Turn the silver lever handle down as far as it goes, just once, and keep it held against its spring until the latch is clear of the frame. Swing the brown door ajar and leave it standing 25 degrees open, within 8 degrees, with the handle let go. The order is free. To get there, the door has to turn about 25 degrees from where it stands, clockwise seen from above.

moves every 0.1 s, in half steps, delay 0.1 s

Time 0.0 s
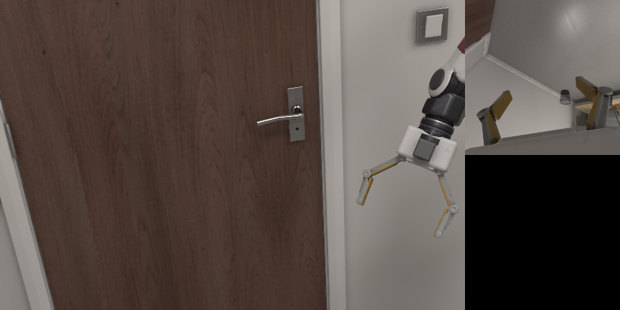C524 R562655505454583468583526450144

hold
R496498506504496500500
R492494517512490503500
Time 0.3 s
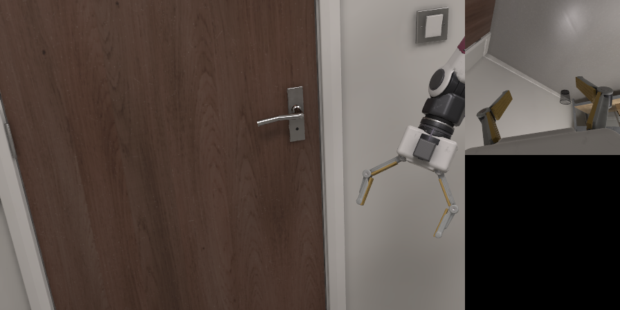C524 R562655505454583468583526450144

R485486530522480506500
R479480542530470509493
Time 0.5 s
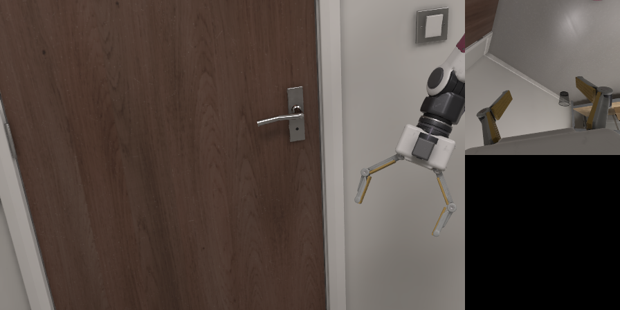C524 R561655507455584470584529454144

R473474553539460510500
R468472563545456509492
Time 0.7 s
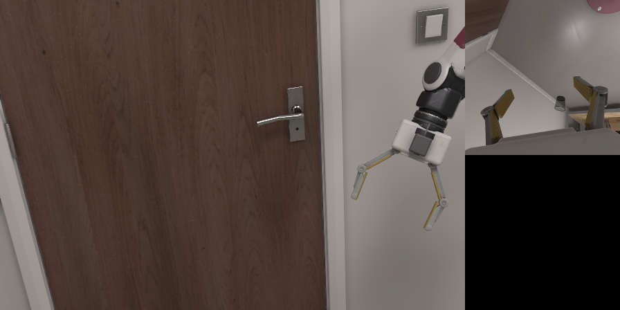C524 R559653510455585473587536467137

R464468570550452509500
R462468573550452509491
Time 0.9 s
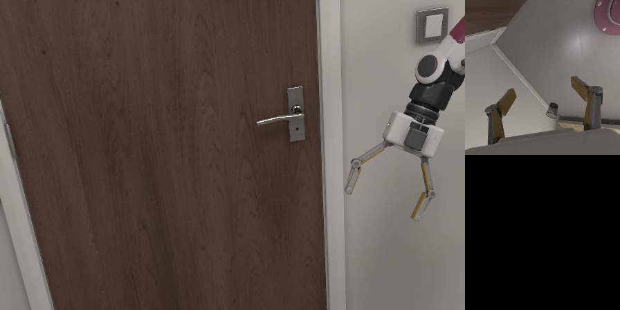C524 R556650516456587479590542485129

R462466573551450508500
R460466574551452507488
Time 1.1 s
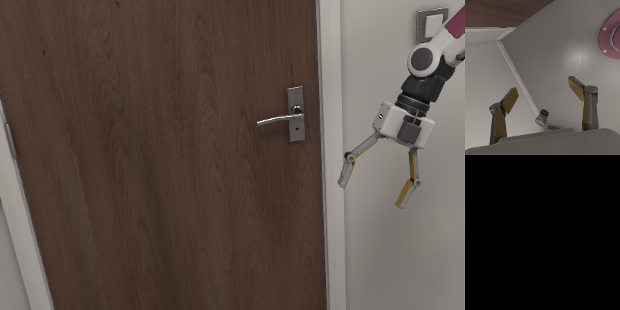C524 R553647523456589486589545506119

R460464574552450504500
R458466575551452502487
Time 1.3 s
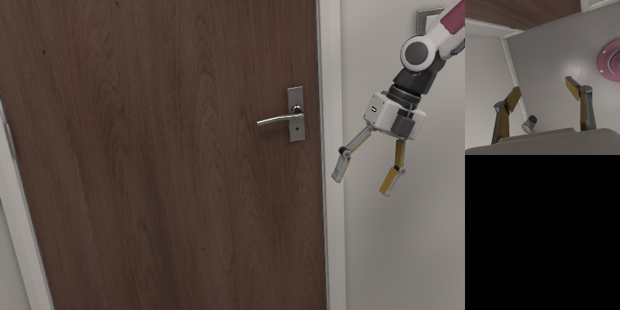C524 R549644529455589493585545527107

R457464577551450502500
R457464577551450502486
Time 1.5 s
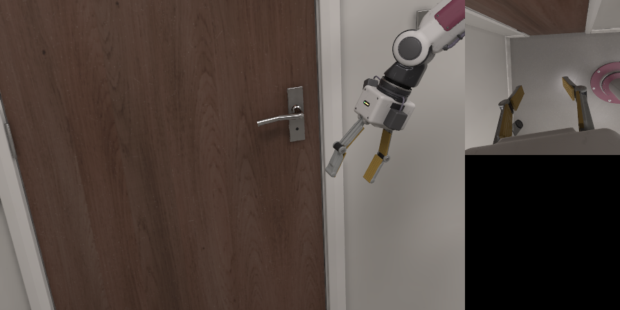C524 R545641536455590500579539547094

R456464580550450500500
R456464580549450499485
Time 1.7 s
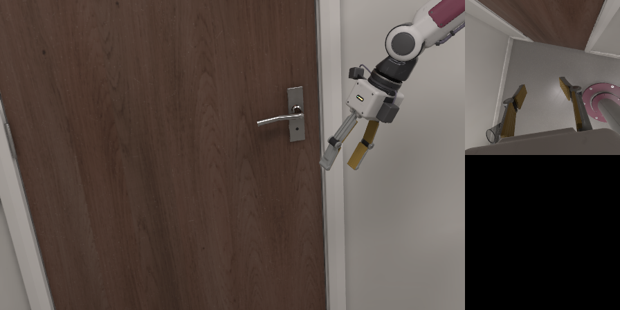C524 R541637543454589507570531564081

R453464583551450498500
R454464585551450498488
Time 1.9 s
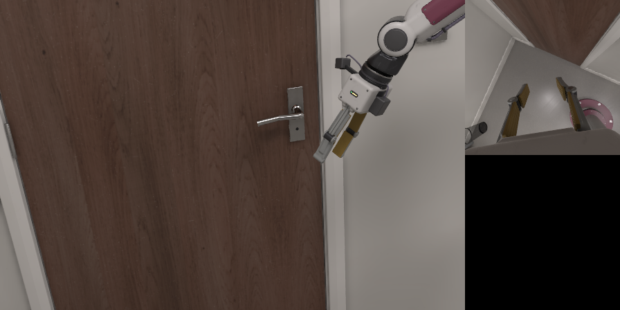C524 R537634550453587513559520579067

R453464588550450496500
R452464590550450494494
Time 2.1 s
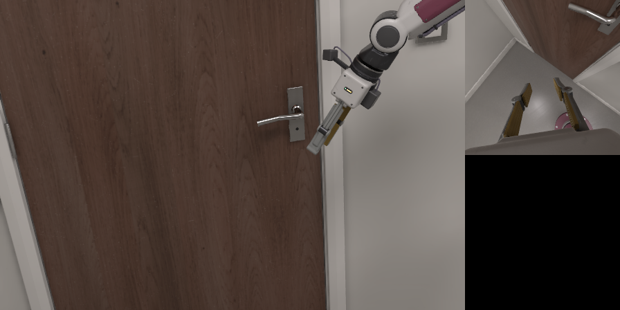C524 R533631558451585519545506589056

R449466596550450494500
R448468598550450494500
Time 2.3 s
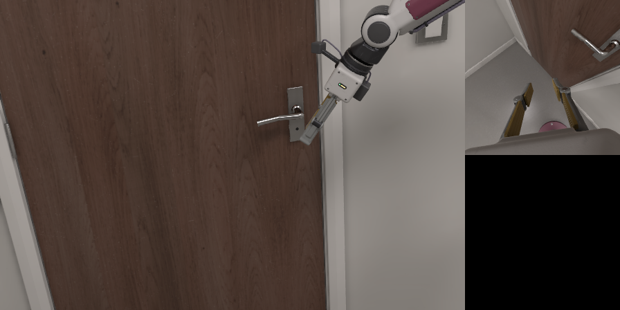C524 R528627566449583524530491595050

R447470605547450493500
R449474609546452491500
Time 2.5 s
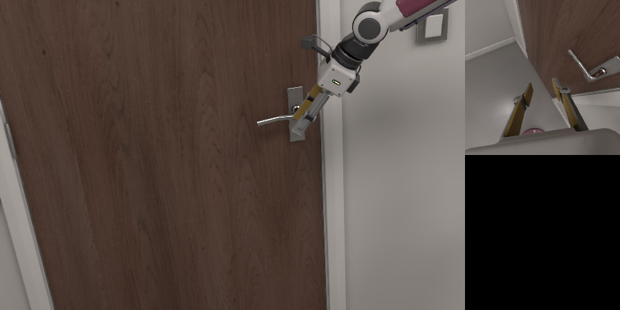C524 R523624575447580528514476596050

R452482607542460491500
R460490600534468494500
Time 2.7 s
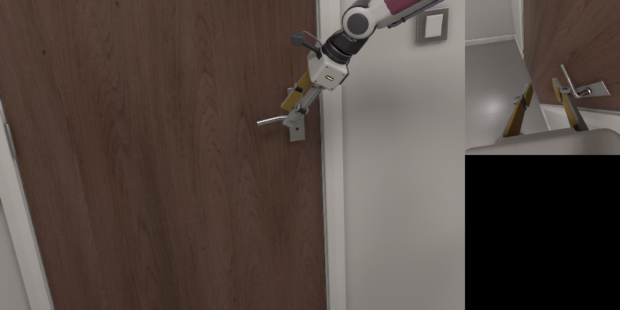C524 R518622585445578530499463593050

R471500584524480496500
R482506569516488497500
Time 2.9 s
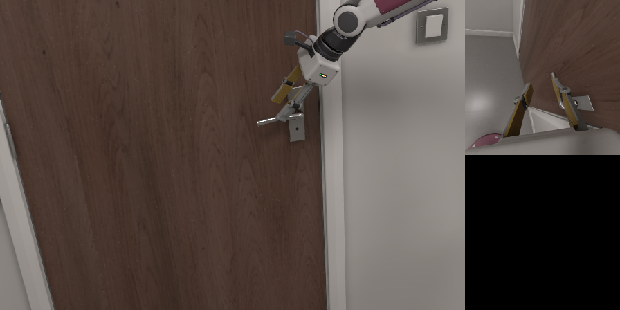C524 R515621594443576533489454588050

R490506543
R497504523
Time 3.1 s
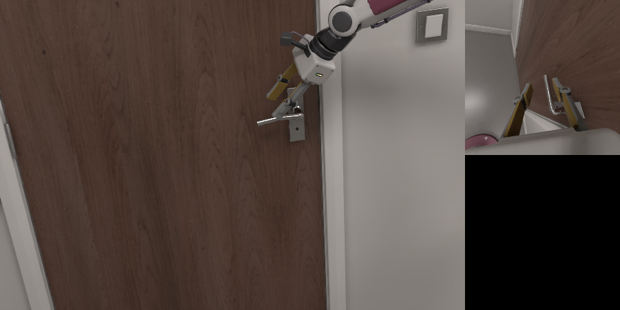C524 R513622599443575534486450586050

hold
hold
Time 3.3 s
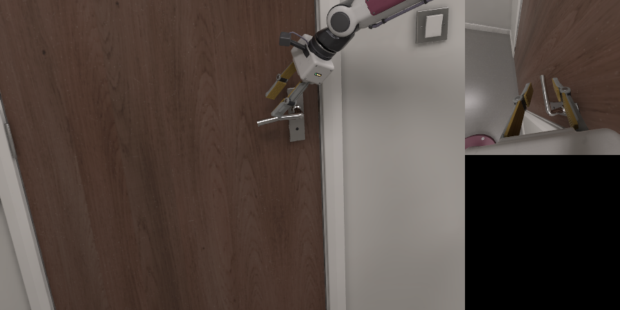C524 R513622601443574534486450585050

hold
R492514508
R485528515502500499497
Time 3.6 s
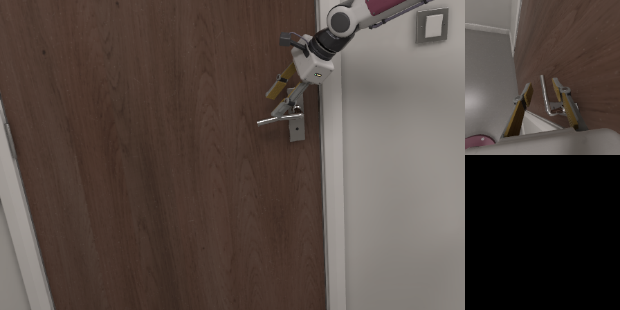C524 R513622601443574535486450585050

R477548527502498499500
R475554533502498499487
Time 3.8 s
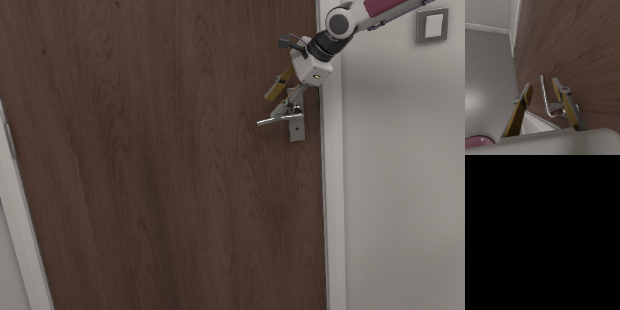C524 R512625603443574535486450585050

R476556534
R479548528500500500490
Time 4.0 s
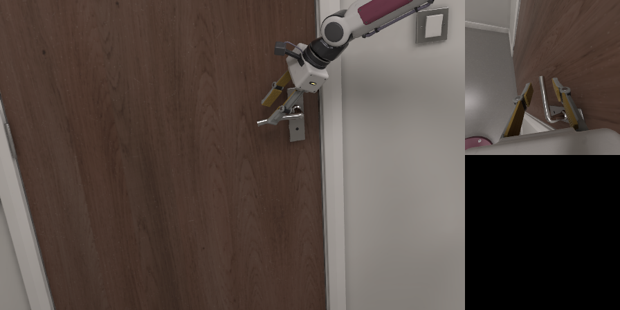C524 R509629605443574535485449585044

R485538522
R489528515
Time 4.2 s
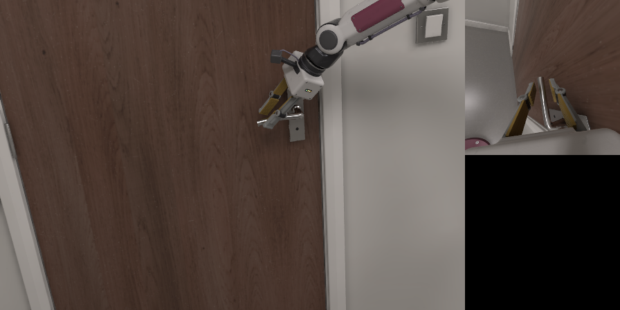C524 R507634608443575535485449585034

R493518509
hold
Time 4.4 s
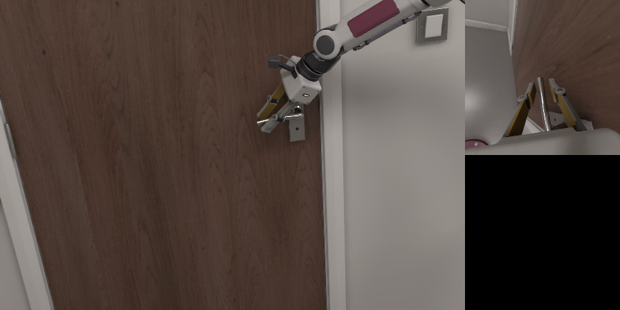C524 R506637610443575535485449585034

hold
R500500500500500500466
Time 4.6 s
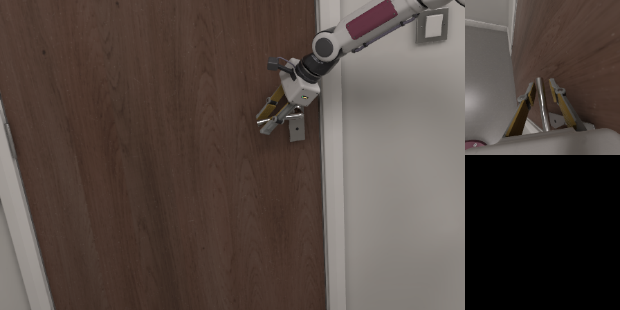C524 R506638610443575535485449585034

hold
hold
hold
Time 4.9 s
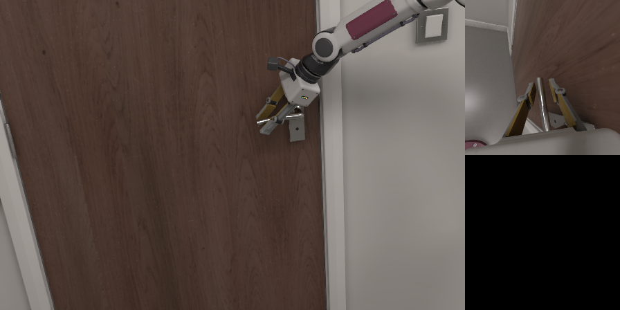C524 R506638610443575535485449585034

hold
R500496504503500501500
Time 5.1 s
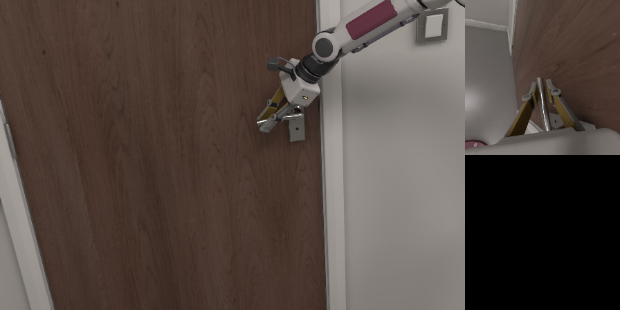C524 R506638610443575534485450585015

hold
hold
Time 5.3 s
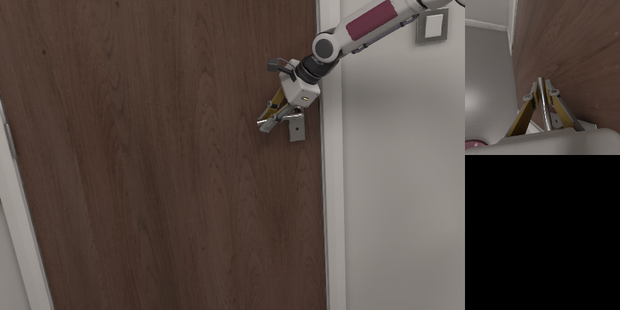C524 R506638610443575535485449585015

hold
R500506504502498495500
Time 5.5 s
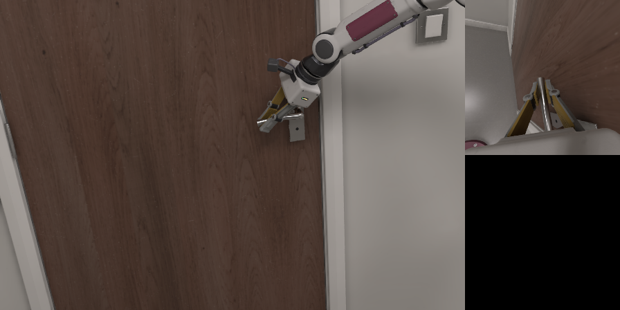C524 R506638610443575535485449585015

R502518504502496488500
R503534503503494477500
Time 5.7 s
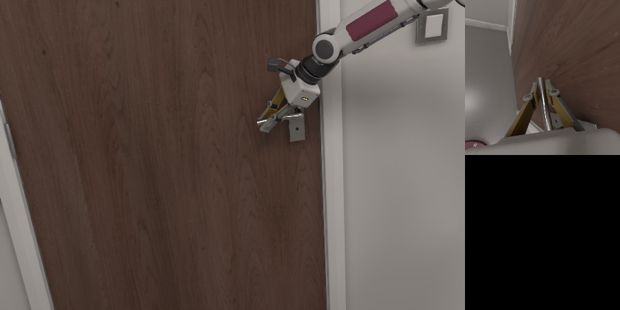C524 R506638610443575535485449585015

R509550505505490465500
R513558505504488459500
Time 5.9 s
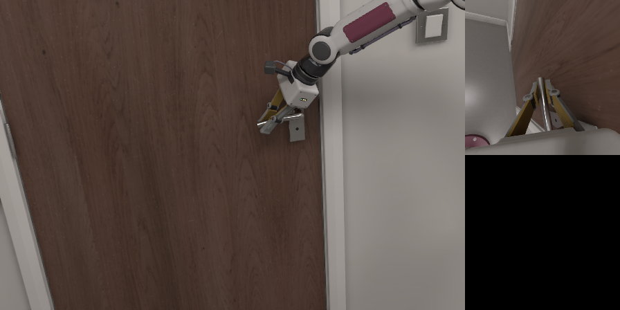C524 R506640610449578536481449584015

R519560505503488457500
R525558507503488455500
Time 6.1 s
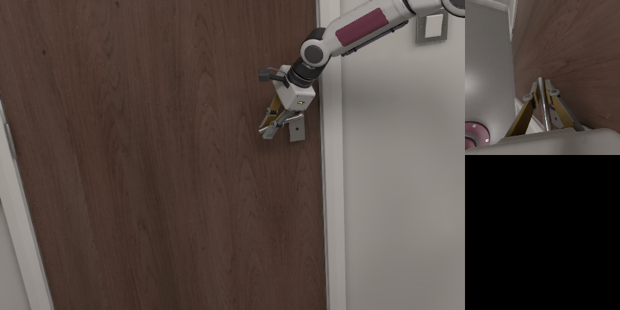C524 R507644610457583536473450582015

R529558507501488456500
R534554507500490459500
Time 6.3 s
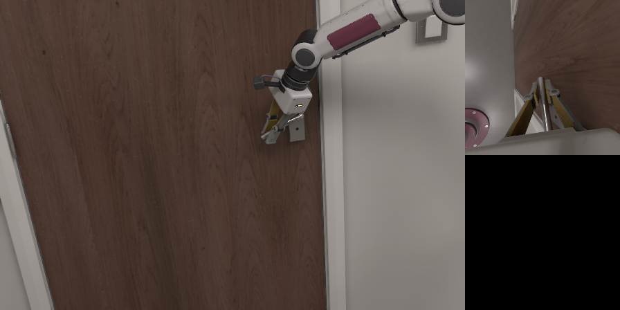C524 R508648610467587537465452581015

R534546507498490464500
R531540506498494475500
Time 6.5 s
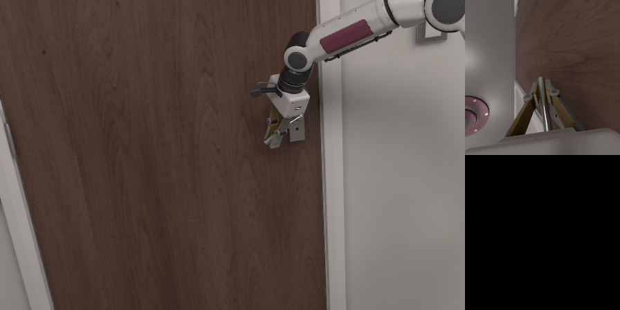C524 R510651611475590537458456579015

R528534505497496484500
hold
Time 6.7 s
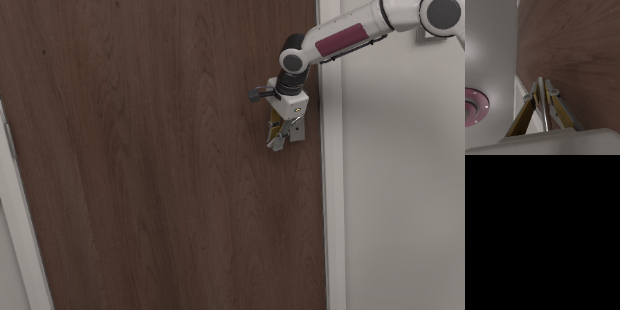C524 R511653611480591537454458579015

hold
hold
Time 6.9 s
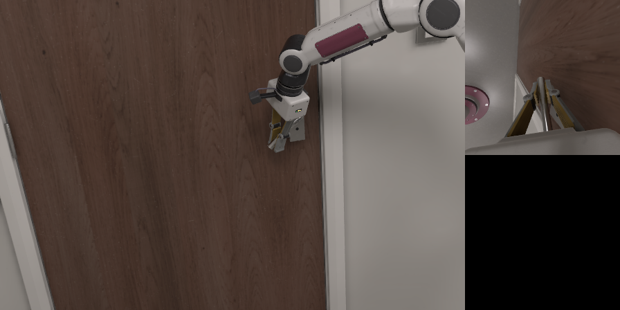C524 R512653611481591536453459578014

hold
R518520492
R519520479499506494500
R521518458498510494500
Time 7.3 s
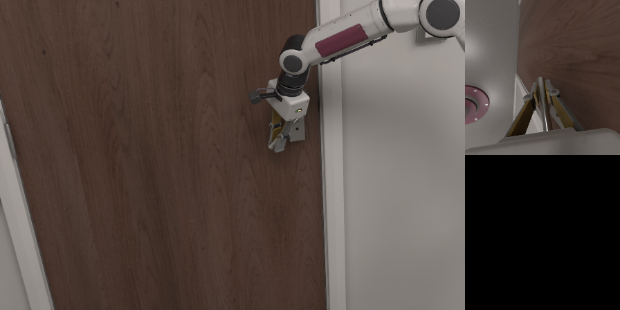C524 R512653611481591536453459578014

R518518440498512494500
R518518420498514494500
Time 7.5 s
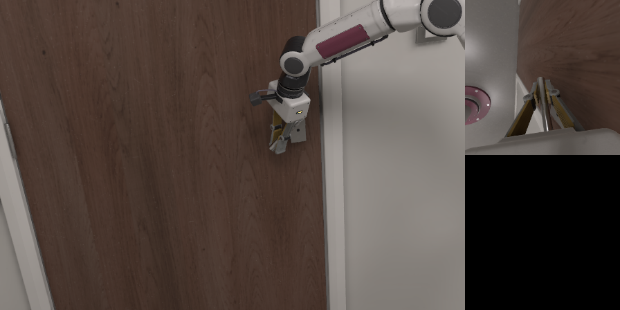C524 R513654608481591537455459579014

R516516406498516494500
R510514396498518494500
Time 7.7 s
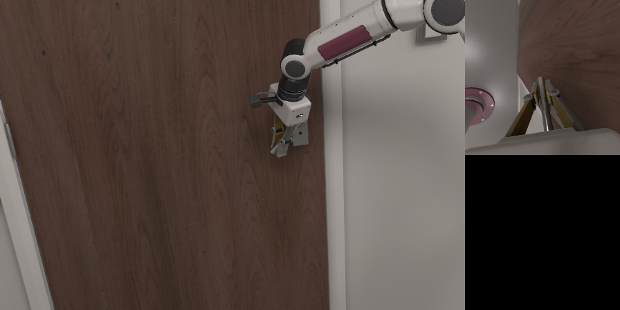C524 R513654602483591538458459581014

R502508397498518496500
R492500405497518503500
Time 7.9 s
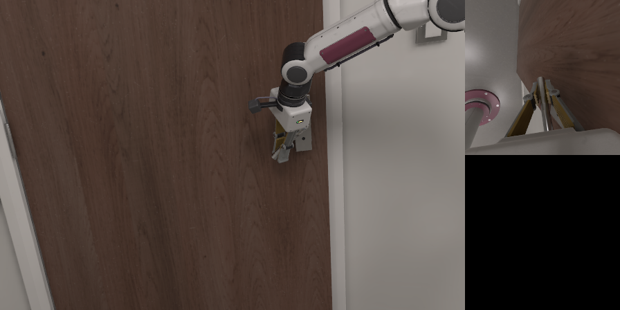C524 R513654593485591538463459583014

R483490414499516513500
R478486422499516522500
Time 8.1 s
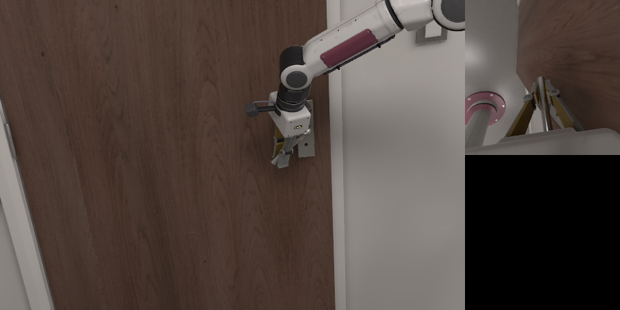C524 R512653584486591539468458585014

R475482426499514529500
R474478429500514530500
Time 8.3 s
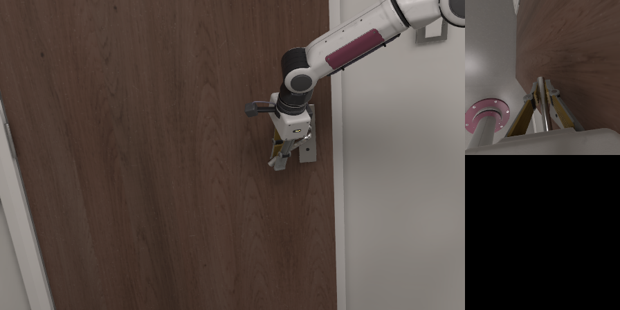C524 R510651577480589542477455586014

R473474431501512532500
R473474431501512532500
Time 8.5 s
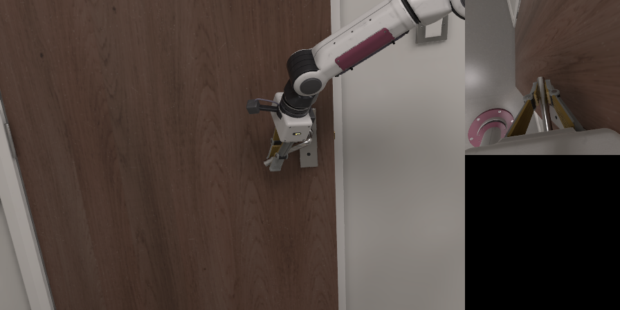C524 R508648571473586544486452586014

R473472431501512532500
R470470426501514532500
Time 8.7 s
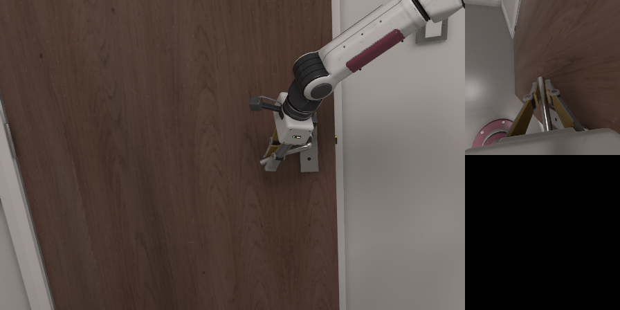C524 R505645565465581546496449586015

R471470421503514532500
R471476421502512525500
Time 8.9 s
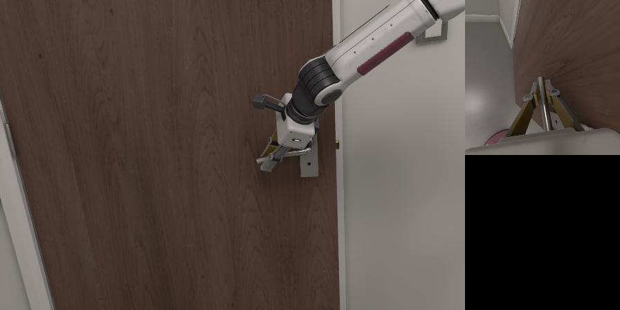C524 R503642559459577550507448585014

R473482427502510519500
R478490442499506509500
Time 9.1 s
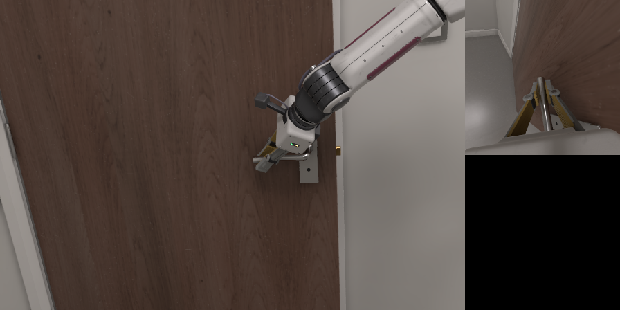C524 R501639552454571553517448584014

R482492458501504506500
R488492477
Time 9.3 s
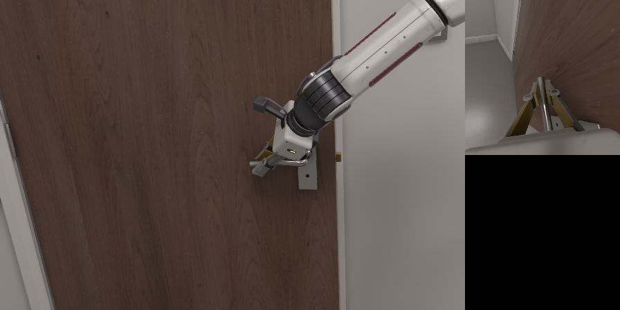C524 R499639546454570555521448583014

R491492489
hold
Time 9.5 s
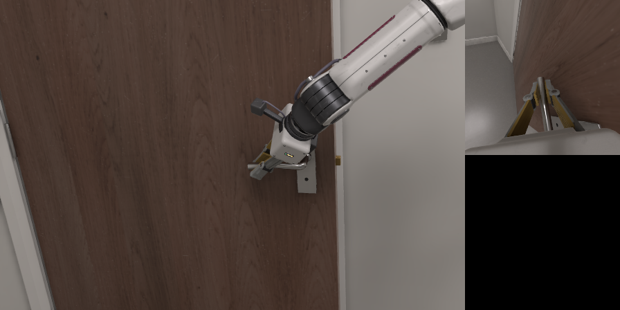C524 R498639543455570556522449583014

hold
R500500500500500500500
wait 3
R500500500500500500527
hold
hold
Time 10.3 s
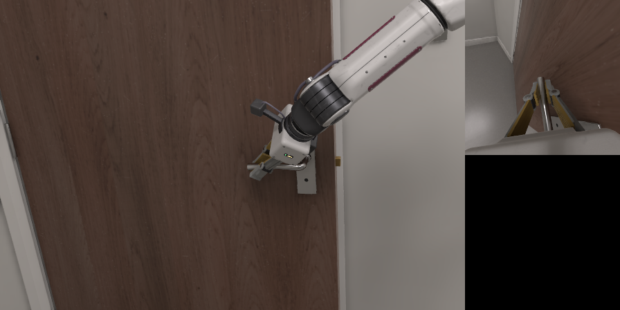C524 R498639543455570556523449583014

hold
hold
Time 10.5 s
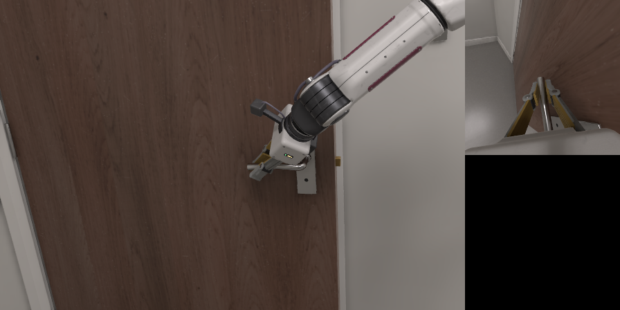C524 R498639543455570556523449583024

hold
R500498500500500500504
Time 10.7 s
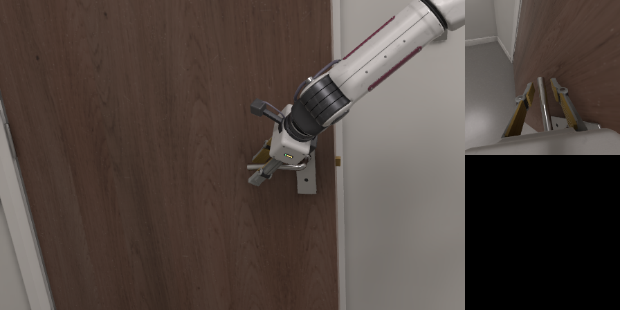C524 R498639543455570556523449583042

R501484491501498502500
R502466480
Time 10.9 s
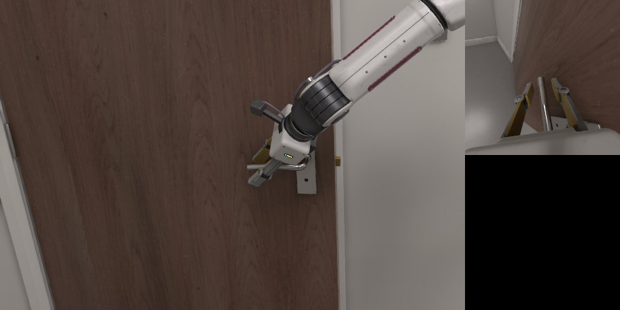C524 R498639543455570556523449583046

R505446461501498506500
R507434445500500511520
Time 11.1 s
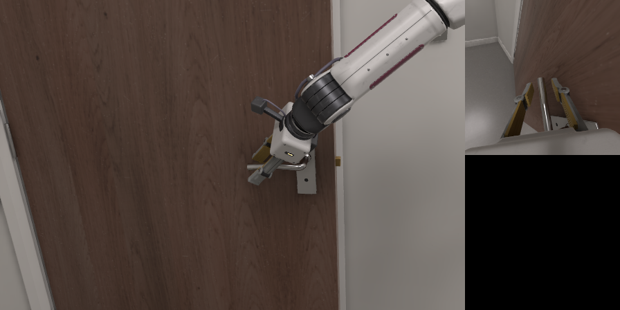C524 R498636542454569555522448583046

R507432430503500518500
R502436419505500522531
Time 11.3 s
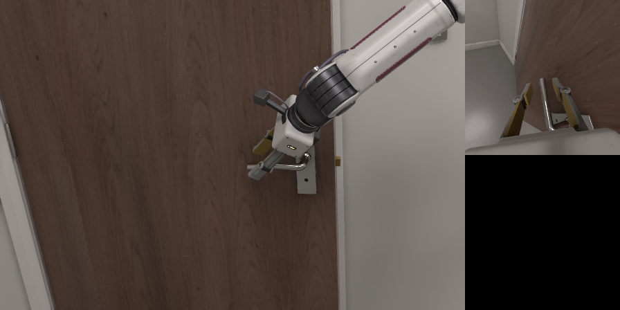C524 R499631537451568555524449583059

R495448411505500522500
R488460405504500520500
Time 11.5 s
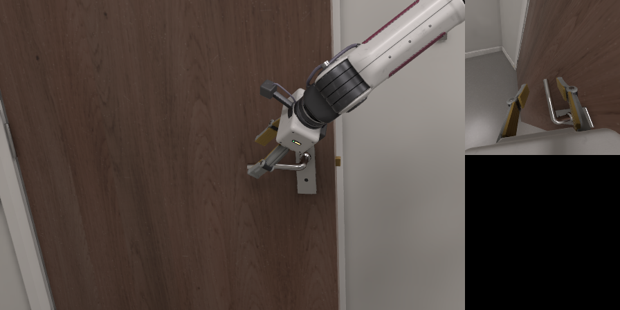C524 R500625530447564556527450582079

R485474413503500516500
R484484426502500510500
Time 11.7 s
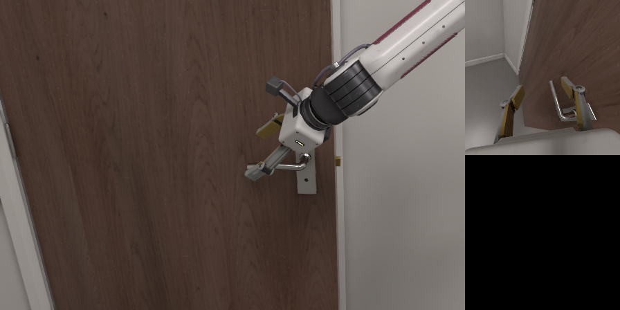C524 R499621522443559557530450581090

R489494453
hold
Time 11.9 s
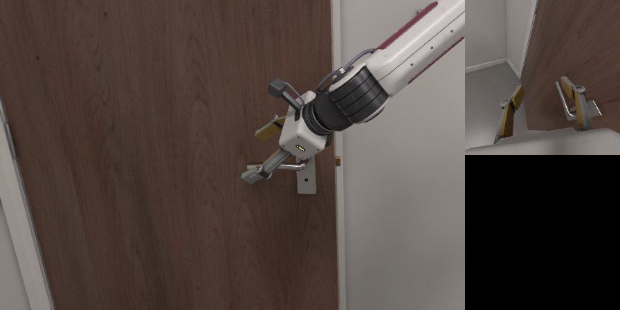C524 R498619514441557558532451581090

hold
hold
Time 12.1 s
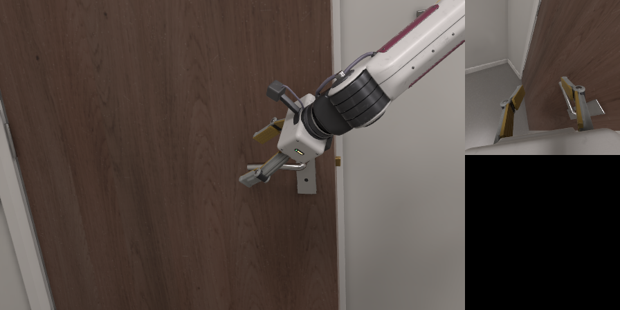C524 R497619511441556558533451581090

hold
hold
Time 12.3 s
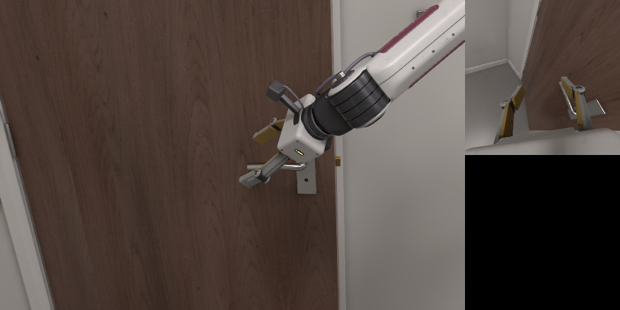C524 R497619511441556558532451581090

hold
hold
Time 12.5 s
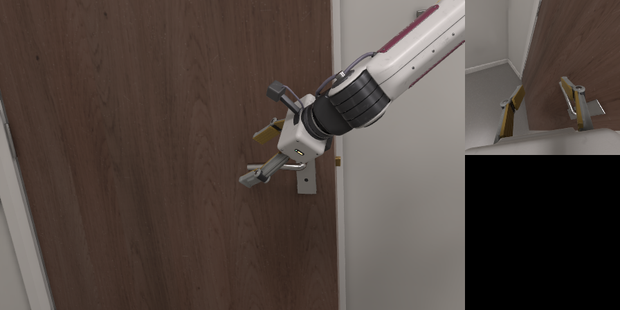C524 R497619511441556558532451581090

hold
hold
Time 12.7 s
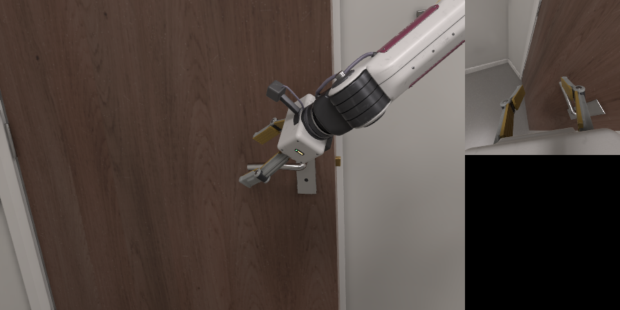C524 R497619511441556558532451581090

hold
hold
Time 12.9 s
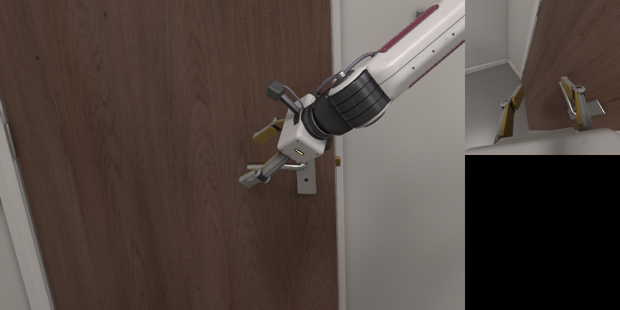C524 R497619511441556558532451581090

done
